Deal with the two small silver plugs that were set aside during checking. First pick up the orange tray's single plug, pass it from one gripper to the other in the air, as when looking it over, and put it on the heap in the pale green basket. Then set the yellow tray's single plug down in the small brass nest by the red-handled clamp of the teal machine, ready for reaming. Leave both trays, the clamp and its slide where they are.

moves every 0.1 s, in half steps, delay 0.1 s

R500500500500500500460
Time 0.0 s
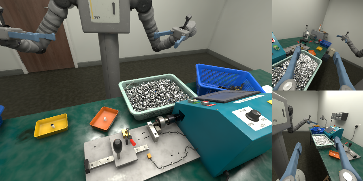C537 R401546405599508506508476403124e334583473 L539550428429509430430488570124e549592532

R511508491501504503460
R528520478505508510460
R551536460509514518500
R571552444513520525460
R588564432515526530460e528510465
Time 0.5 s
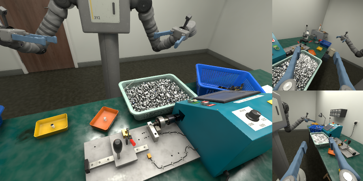C537 R406550401599514502505479402084e335583472 L539550428429509430430488570124e549592532

R597570424518530533460e534510454
R600572421518532535460e538508447
R600574421518532535474e541504440
R598574421518532535500e545500433
R598574421517532537500e552496426
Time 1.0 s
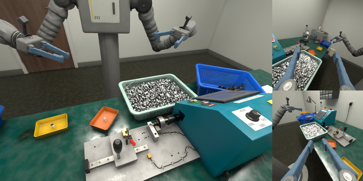C537 R425564386592537487490491401032e341584463 L539550428429509430430488570124e549592532

R598572421517532537500e559494418
R600572421517532537500
R600572421517532537500
R600572421517532537500e572470404
R597576424518530535500e562454402
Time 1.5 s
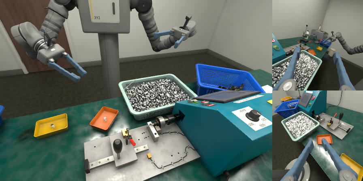C537 R445579371575561476471499404032e353583447 L539550428429509430430488570124e549592532

R592582427517530533500e555442402
R583594433513526530500e548440413
R574604442511522525500e545446428
R559608454506516519500e537458447
R543606466504512512500e530476468
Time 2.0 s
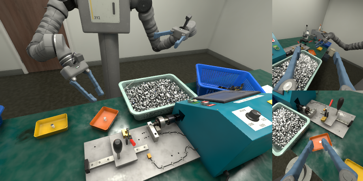C537 R463597357556578472455501411032e365573428 L539551428429509430430488570124e549592532

R528590478
R517572487
R509548492
R505528497
hold
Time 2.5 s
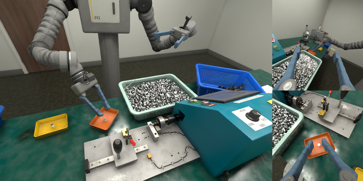C537 R468612353552580471451500413032e370571425 L539550428429509430430488570124e549592531

hold
hold
hold
hold
hold
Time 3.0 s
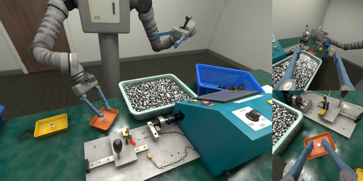C537 R469613353552580471451500413032e371572425 L539550428429509430430488570124e549592532

hold
hold
hold
hold
hold
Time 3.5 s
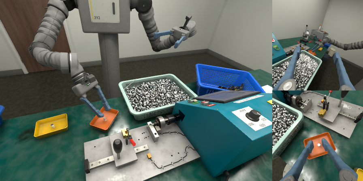C537 R469613353552580471451500413032e371572425 L539550428429509430430488570124e549592532

hold
R501512496
R504524495
R504532493
R504534493
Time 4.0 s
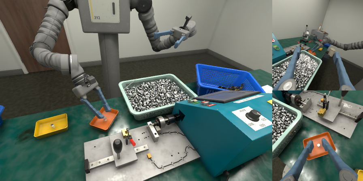C537 R469615353552580471451500413032e371572425 L539550428429509430430488570124e549592532

R504532495
R503528497
R503524499
R501518498
R500512500
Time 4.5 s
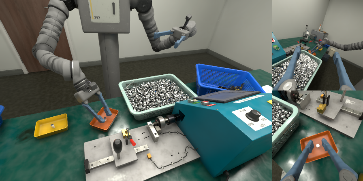C537 R470621352552580471451500413032e373574426 L539550428429509430430488570124e549592532

hold
hold
hold
hold
R500500500500500500468
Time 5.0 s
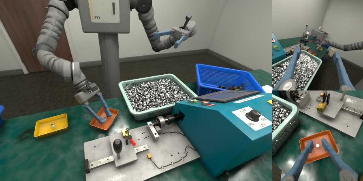C537 R470622352552580471451500413032e373574427 L539550428429509430430488570124e549592532

hold
hold
hold
hold
hold
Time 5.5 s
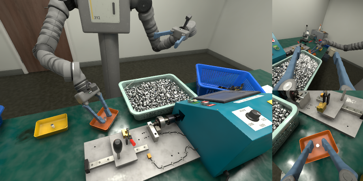C537 R470622352552580471451500413032e373574427 L539550428429509430430488570124e549592532

hold
hold
hold
hold
hold
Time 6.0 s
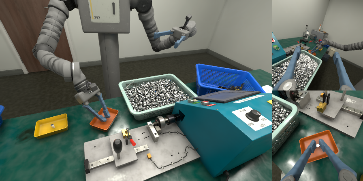C537 R470622352552580471451500413011e373574427 L539550428429509430430488570124e549592532

hold
hold
R500478500 L487510489500498500460
R500452500 L474522477500496500460
R503418503505500497500 L454536460499494497460
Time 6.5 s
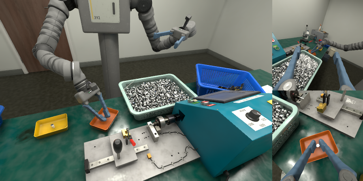C537 R470621352552580471451500413011e373574427 L538551427429509430430488570124e549593532

R508394507512502496500 L442548447499492497500
R516392516522502490500 L430556439499490497460
R520404521532504485500e512466470 L425562435499488497460e429530485
R525424527539504479500 L421564432499488496460e424528481
R528442530543504478500 L421564432499488496461
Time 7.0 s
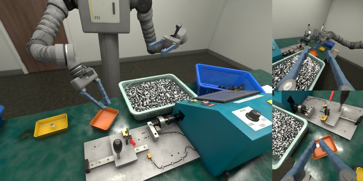C537 R472602354556580480450514415011e372567421 L526562416433509426426490566054e539597529

R530450529543504478500 L419564431499488496500
R530456529543506478500 L420564429499488497500
R530458531543506478500 L420564429499488497500
R528458530542506476500 L420566429499488496500e418516475
R528458530542506476500 L420564429499490496500e417514471
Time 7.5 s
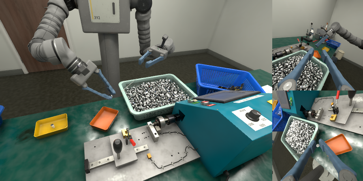C537 R478592361568574501451545425011e377565418 L510574402439509421420492560028e524602525

R529456528542506476500 L421560427499490496500
R529458528541506478500 L422548424499492496500
R529458528540504480500 L427534421501492498500
R525462525538504481500 L436520426
R522468522533504483500 L446508434
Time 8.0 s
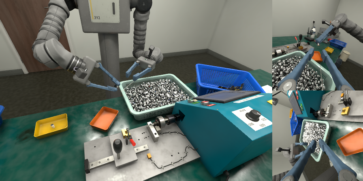C537 R483583366578560517458571444011e381566418 L495584386445510417417494555028e509604517

R516474516526504485500 L461502447501498498500e470502452
R513482513518502489500 L471498459
R508488507511502493500 L483498475
hold
hold
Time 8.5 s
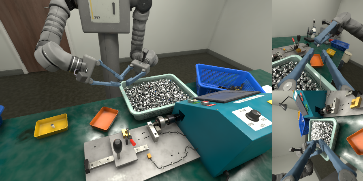C537 R486579369583550524463582457011e384567419 L488585377446510417416495554028e503605508

hold
hold
hold
hold
hold
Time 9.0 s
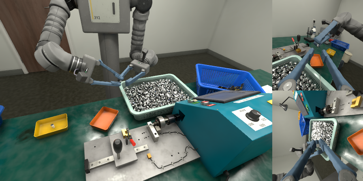C537 R486579369583550524463582457011e384568419 L488585377446510417416495554028e503605508

hold
hold
hold
hold
hold
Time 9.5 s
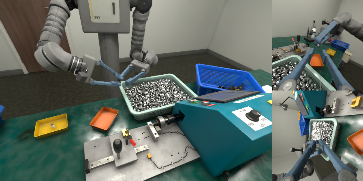C537 R486579369583550524463582457011e384568419 L488585377446510417416495554028e503605508

hold
hold
L495496490
L489494482
L485490474
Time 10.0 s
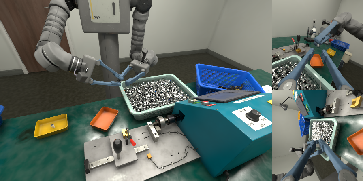C537 R486579369583550524463582457011e384568419 L487585376446510417416495554028e503605508

L485488474
L488488479
L490492484
hold
L497496495
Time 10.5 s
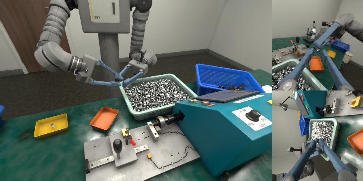C537 R486579369583550524463582457011e384568419 L485583372446510417416495554028e502605503

hold
hold
hold
hold
L500500500500500500472
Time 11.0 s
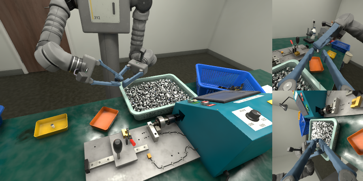C537 R486579369583550524463582457011e384568419 L484582371446510417416495554028e502605502

hold
hold
hold
hold
hold
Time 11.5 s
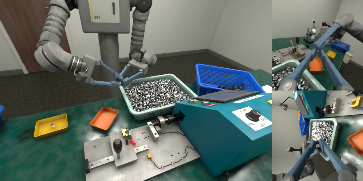C537 R486579369583550524463582457011e384568419 L484582371446510417416495554010e502605502

hold
hold
hold
R500500500500500500515
hold
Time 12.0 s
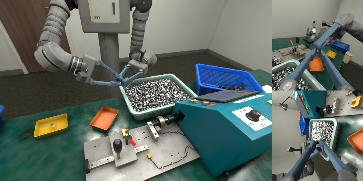C537 R486579369583550524463582457011e384568419 L484582371446510417416495554010e502605502

hold
hold
hold
hold
hold
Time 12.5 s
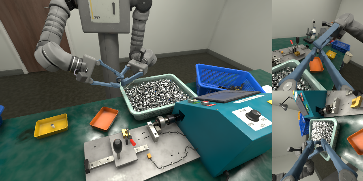C537 R486579369583550524463582457026e384568419 L484582371446510417416495554010e502605502

hold
hold
hold
hold
hold
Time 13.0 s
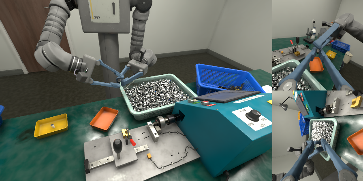C537 R486579369583550524463582457026e384568419 L484582371446510417416495554010e502605502

hold
hold
hold
hold
hold
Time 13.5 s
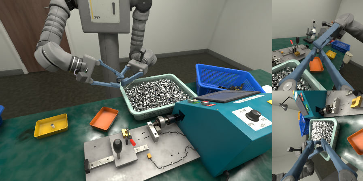C537 R486579369583550524463582457026e384568419 L484582371446510417416495554010e502605502

hold
hold
hold
hold
R485486489 L511508518
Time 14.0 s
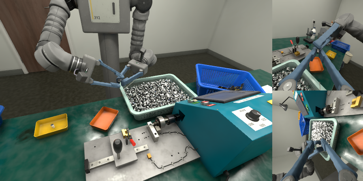C537 R486579369583550524463582457026e384568419 L484582371446510417416495554010e502605502

R466476476499500502500 L524516535503500499500
R437474462495500509500 L545522549511498493500
R414486455490498518500e457456477 L557522550521498486500e552502528
R397506455484498529500 L567522545532498479500e572502511
R389524461480498535500 L571520540537496476500
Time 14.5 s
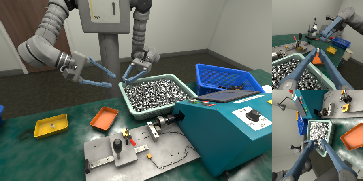C537 R476576363580555522459579454026e380563417 L491585379447518417415495553010e506605508

R385536464477498539500 L572520538540496475500
R382542467476498541500 L572518536542496474500e631486480
R383542466475498542500 L572518536542496474500e661472479
R382542467475498542500 L574518537542496474500e683454476
R382542467475498542500 L574518537540496473500e692434475
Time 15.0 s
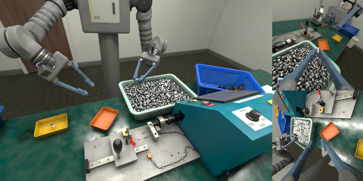C537 R453583356562577512441557443026e367554414 L505590387455549426413495549010e528603506

R380542467475498542500 L573518539542496474500e690416472
R381542465477498543500 L573516539540496473500e681398467
R381542465477498543500 L573516539542496474500e666386464
R381546465475498542500 L570518538540496475500e643384463
R384554468475498542500 L566520537537496476500e617388465
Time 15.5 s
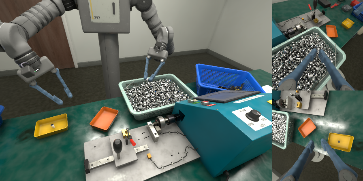C537 R429592349537593498429527435026e356547415 L520593394468575442411498546010e565587501

R396570472479498537500 L561534533534496480500e594398476
R413586476481500532500 L554548528529496482500e575412485
R441596482489500522500 L539560521521498488500e550436495
R465594491492500512500 L525564514513498492500
R484578497496500507500 L515562507
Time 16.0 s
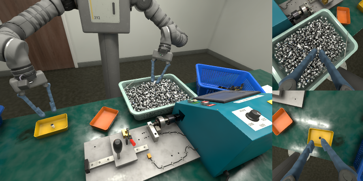C537 R411607344516598486427503432026e350548419 L530601400480589458410500543010e584568496

R494560500 L507556504
R498536499 L504544501
L500532500
L500520500
hold
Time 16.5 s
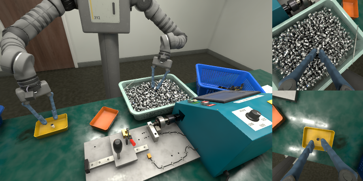C537 R410617344514598485427500432026e351553420 L532611401481590460410500543010e584568498

hold
hold
hold
hold
hold
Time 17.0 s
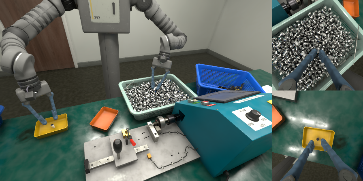C537 R410617344514598485427500432026e351553421 L532612401481590460410500543010e584569499

hold
hold
hold
hold
hold
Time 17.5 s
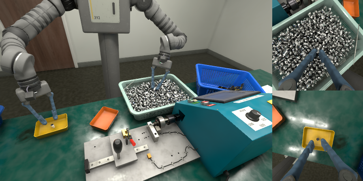C537 R410617344514598485427500432026e351553421 L532612401481590460410500543010e584569499

hold
R499514497 L500502500502500501521
R497526495
R497536497
R497536497
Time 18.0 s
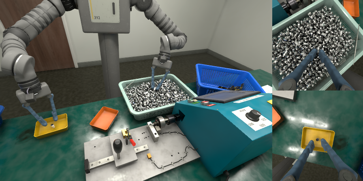C537 R410619343514598485427500432026e351553421 L532612401481590461410500543010e584569499

R498532499
R500524500
R500516500
hold
hold
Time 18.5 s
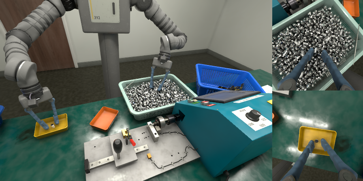C537 R409625343514598485427500432026e352556421 L532612401481590461410499543030e584569499

hold
hold
R500500500500500500490
R500500500500500500490
R500500500500500500490
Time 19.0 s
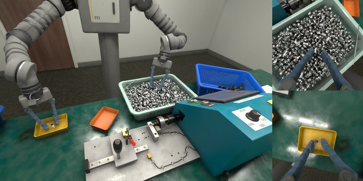C537 R409625343514598485427500432026e352556421 L532612401481590461410499543031e584569499

hold
R500500500500500500483
hold
hold
hold
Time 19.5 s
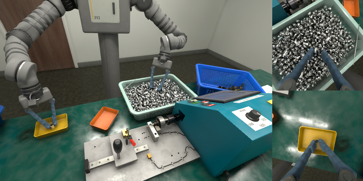C537 R409625343514598485427500432011e352556421 L532612401481590461410499543031e584569499

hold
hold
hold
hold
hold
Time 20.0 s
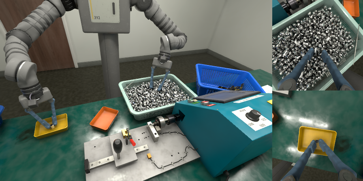C537 R409625343514598485427500432011e352556421 L532612401481590461410499543031e584569499

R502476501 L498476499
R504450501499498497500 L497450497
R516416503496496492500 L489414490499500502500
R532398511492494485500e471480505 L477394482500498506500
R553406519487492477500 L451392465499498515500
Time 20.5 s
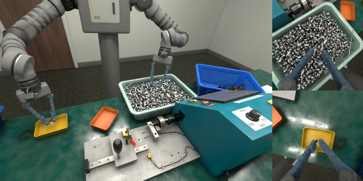C537 R411616343516597483427500431012e351553421 L531603400480590460410499543031e585566496

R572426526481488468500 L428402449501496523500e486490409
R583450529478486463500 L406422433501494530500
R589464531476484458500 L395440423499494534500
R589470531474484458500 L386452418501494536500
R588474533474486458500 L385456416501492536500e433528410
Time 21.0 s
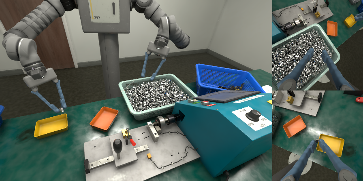C537 R426603349539588473434506425012e345557426 L515586388467585460410483539031e581565479

R588474533474486458500 L385458416501492536500e430524414
R590474534474486458500 L384458417499492535500
R588474533474486458500 L385458416498492537500
R588474533474484458500 L384460417498492537500
R588474533476484458500e529568554 L383470419499492535500
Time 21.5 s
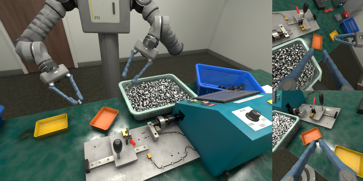C537 R444598355565568465445509417010e345569437 L492578371449575458415461534031e566571461

R584474532476486458500 L385486426498492531500e411524450
R579476530478488463500 L397512441499494523500e425524467
R567478526479490468500 L415534459499496516500e437526486
R553484519483492475500 L436544477
R537488514487494481500 L456542487
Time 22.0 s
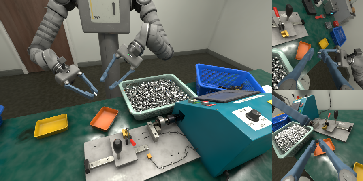C537 R460593361582543463455509411010e351581446 L471578359438565456422446531031e550575450

R520492509 L474530496
R511496506
hold
hold
hold
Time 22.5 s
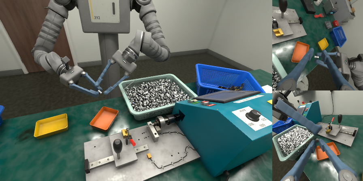C537 R463592363586536463458508410010e353585449 L466583358437564456422445531031e545578451

hold
hold
hold
hold
hold
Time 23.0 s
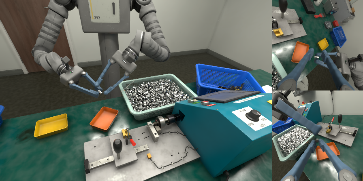C537 R463592363586536463458508410010e353585449 L466583358437564455422446531031e545579451

hold
hold
hold
hold
hold
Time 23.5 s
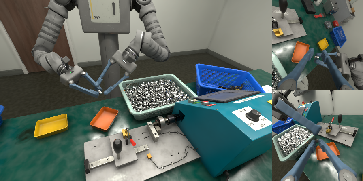C537 R463592363586536463458508410010e353585449 L466583358437564455422446531031e545579451

hold
L495510503
L489520507
L484526510
L484526510
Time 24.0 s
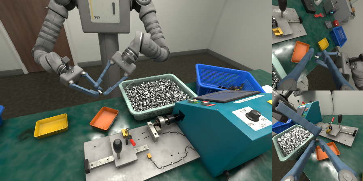C537 R463592363586536463458508410010e353585449 L466584358437564455422446531031e545579452

L487522508
L489518507
hold
hold
hold
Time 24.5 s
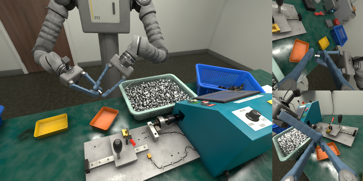C537 R463592363586536463458508410010e353585449 L463588360437564455422445531031e543581454

hold
hold
L500500500500500500470
hold
hold
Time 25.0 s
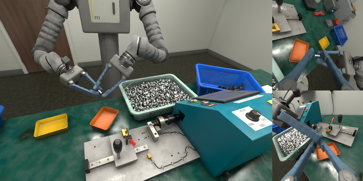C537 R463592363586536463458508410010e353585449 L463588360437564455422446531031e543582454

hold
hold
hold
hold
hold
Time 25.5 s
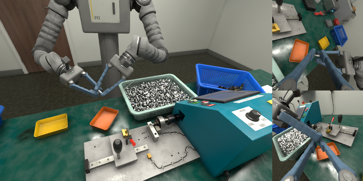C537 R463592363586536463458508410010e353585449 L463588360437564455422446531017e543582454

hold
R500500500501500498518
hold
hold
hold
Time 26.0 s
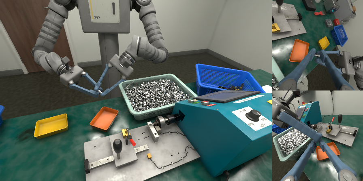C537 R463592363586536463458509410010e354585449 L463588360437564455422446531017e543582454

hold
hold
hold
hold
hold
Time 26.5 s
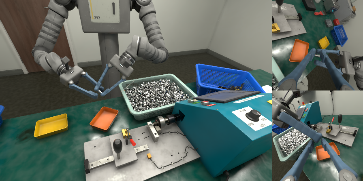C537 R463592363586536463458509410028e354585449 L463588360437564455422446531017e543582454

hold
hold
R482502509 L513488494501496498500e515486492
R461502517499500502500 L526478485501492496500e530472485
R429498523502500507500 L542486480503484492500e535470484
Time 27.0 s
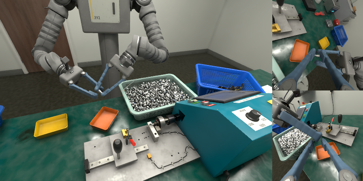C537 R462592364586536463458509410028e353585450 L464587359438564455422446530017e544581454

R410492525505502516500 L552506475504474487500e537470489
R400480515508504526500 L559524475506466483500e537470491
R401472507510506533500 L563532475506462481500e537466489
R404466498513508538500 L565536475507460479500e537462485
R407464495512508540500 L565536475507460479500e537454478
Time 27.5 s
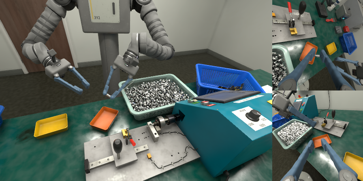C537 R444589367579549463454506411028e339577452 L475590354454571447413453512017e551575451

R416466493511508537500 L565536475509460480500e547430467
R426470495510508533500 L565536475509460480500e552406456
R442478496508506526500 L567536476509460480500e550388449
R456482498506504519500 L566536478506462481500e538388449
L561532480506466483500e521400454
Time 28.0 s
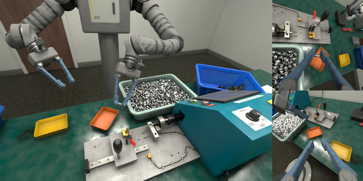C537 R429584366563568463449501414028e330563446 L487597350481579442407466485017e560561445

L552526483507470485500e509420461
R496498499 L542520487506476489500e500440468
R498500499 L530514491505482491500e496458475
Le496476486
hold
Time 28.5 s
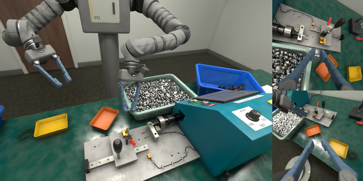C537 R427582366561570463449500414028e328560444 L497602347498582442409475467017e563545437

L503500499
hold
hold
hold
hold
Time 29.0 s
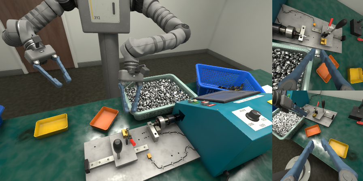C537 R427583366561570463449500414028e328560444 L497602346500582443409476466017e562544436

hold
hold
hold
hold
hold
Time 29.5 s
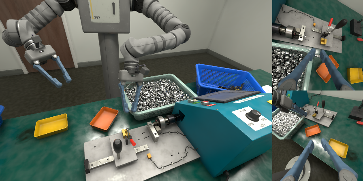C537 R427583366561570463449500414028e328560445 L497602346500582443409476466017e562544436

hold
hold
hold
hold
hold
hold
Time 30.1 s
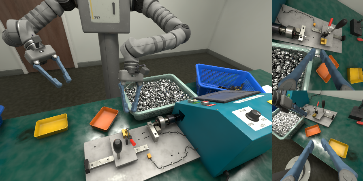C537 R427583366561570463449500414028e328560445 L497602346500582443409476466017e562544436

L499506483e492490491
L499510464e484482480
L500514449e475476473
L499514445e471476472
L501514446e468484475
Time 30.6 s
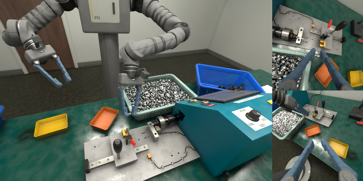C537 R427583366561570463448500414028e328560444 L497604341500582443409476466017e560542434

L500512448e469494479
L499512451e470502482
L499512458
L500510462
L500512468
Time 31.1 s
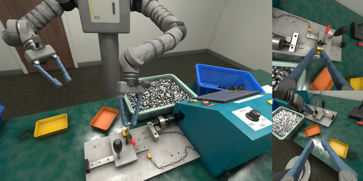C537 R427583366561570463448500414028e328560444 L497606331500582443409476466017e554540429

L500512475
L499512479
L499510485
L499510489
hold
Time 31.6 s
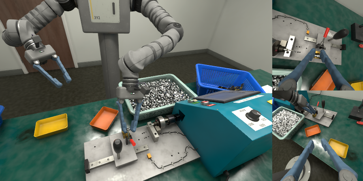C537 R427583366561570463449500414028e328560444 L497609326500582443409476466017e550541427

hold
hold
hold
hold
L500500500500500500511
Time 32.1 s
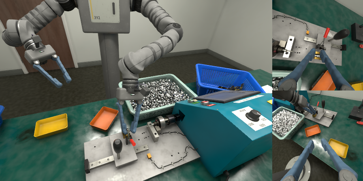C537 R427583366561570463449500414028e328560444 L497609326500582443409476466017e549542427

hold
hold
hold
hold
hold
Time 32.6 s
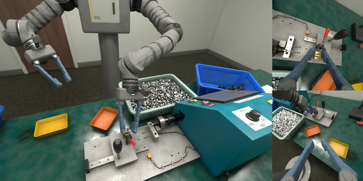C537 R427583366561570463449500414028e328560445 L497609326500582443409476466028e549542427

hold
hold
hold
hold
L500494506
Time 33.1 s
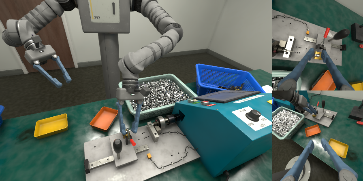C537 R427583366561570463449500414028e328560445 L497609326500582443409476466028e549542427

L499488515
L500478525499502497500
L501470536499508496500
L501462549499514491500
L501456561500522487500
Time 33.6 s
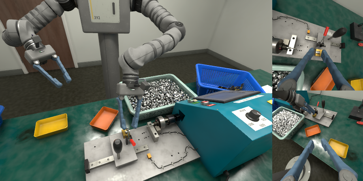C537 R427583366561570463449500414028e328560445 L497606330500582442408477468028e552540428

L501448574501528484500
L501442585500534481500
L501436593501538479500
L502436597501538479500
L500438590501536479500
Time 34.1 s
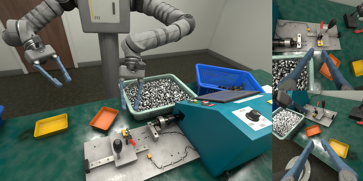C537 R427583366561570463449500414028e328560445 L497594346497581442401488488028e564532433

L501448580502532482500
L500458563501526485500
L501470547501518490500e521464513
L499482529502512494500e513474506
Le506484502
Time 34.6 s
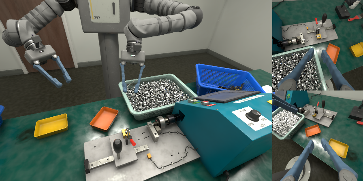C537 R427583366561570463449500414028e328560445 L497585360495581442400499507028e572524438

hold
hold
hold
hold
hold
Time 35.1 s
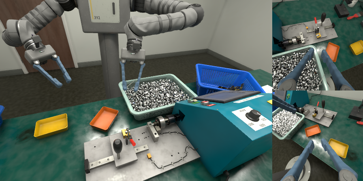C537 R427583366561570463449500414028e328560445 L497585361494582443400500509028e573522439

hold
hold
hold
hold
hold
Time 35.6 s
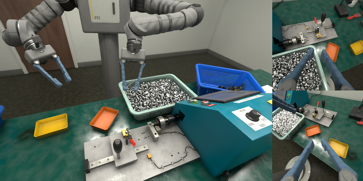C537 R427583366561570463449500414028e328560444 L497585361494582443400500509028e573522439

hold
hold
hold
hold
hold
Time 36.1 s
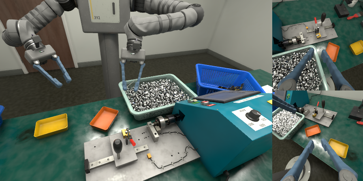C537 R427583366561570463449500414028e328560444 L497585361494582443400500509028e573522439

hold
hold
hold
hold
hold
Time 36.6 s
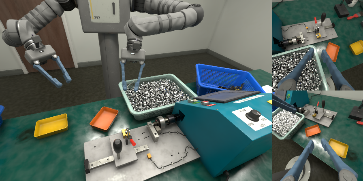C537 R427583366561570463449500414028e328560445 L497585361494582443400500509028e573522439

hold
hold
hold
hold
hold
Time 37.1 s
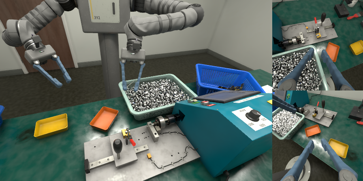C537 R427583366561570463449500414028e328560445 L497585361494582443400500509028e573522439

hold
hold
hold
hold
hold
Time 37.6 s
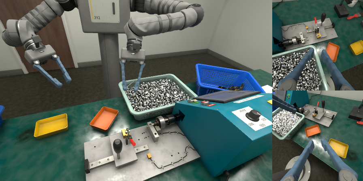C537 R427583366561570463449500414028e328560445 L497585361494582443400500509028e573522439

hold
hold
hold
hold
hold
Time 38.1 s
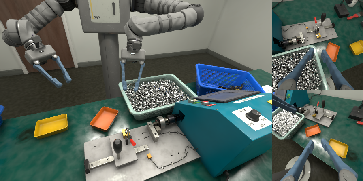C537 R427583366561570463449500414028e328560445 L497585361494582443400500509028e573522439

hold
hold
hold
hold
hold
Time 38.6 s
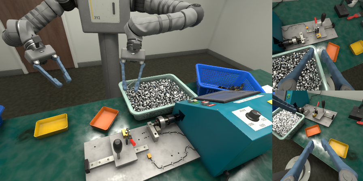C537 R427583366561570463449500414028e328560445 L497585361494582443400500509028e573522439

hold
hold
hold
hold
hold
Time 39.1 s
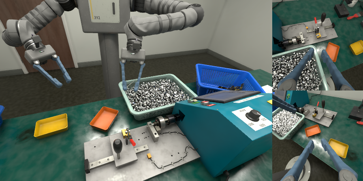C537 R427583366561570463449500414028e328560445 L497585361494582443400500509028e573522439

hold
hold
hold
hold
hold
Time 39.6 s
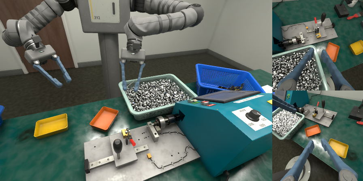C537 R427583366561570463449500414028e328560445 L497585361494582443400500509028e573522439

hold
hold
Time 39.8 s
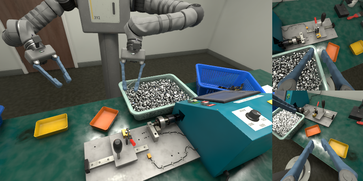C537 R427583366561570463449500414028e328560445 L497585361494582443400500509028e573522439

hold
hold
hold
hold
hold
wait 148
done
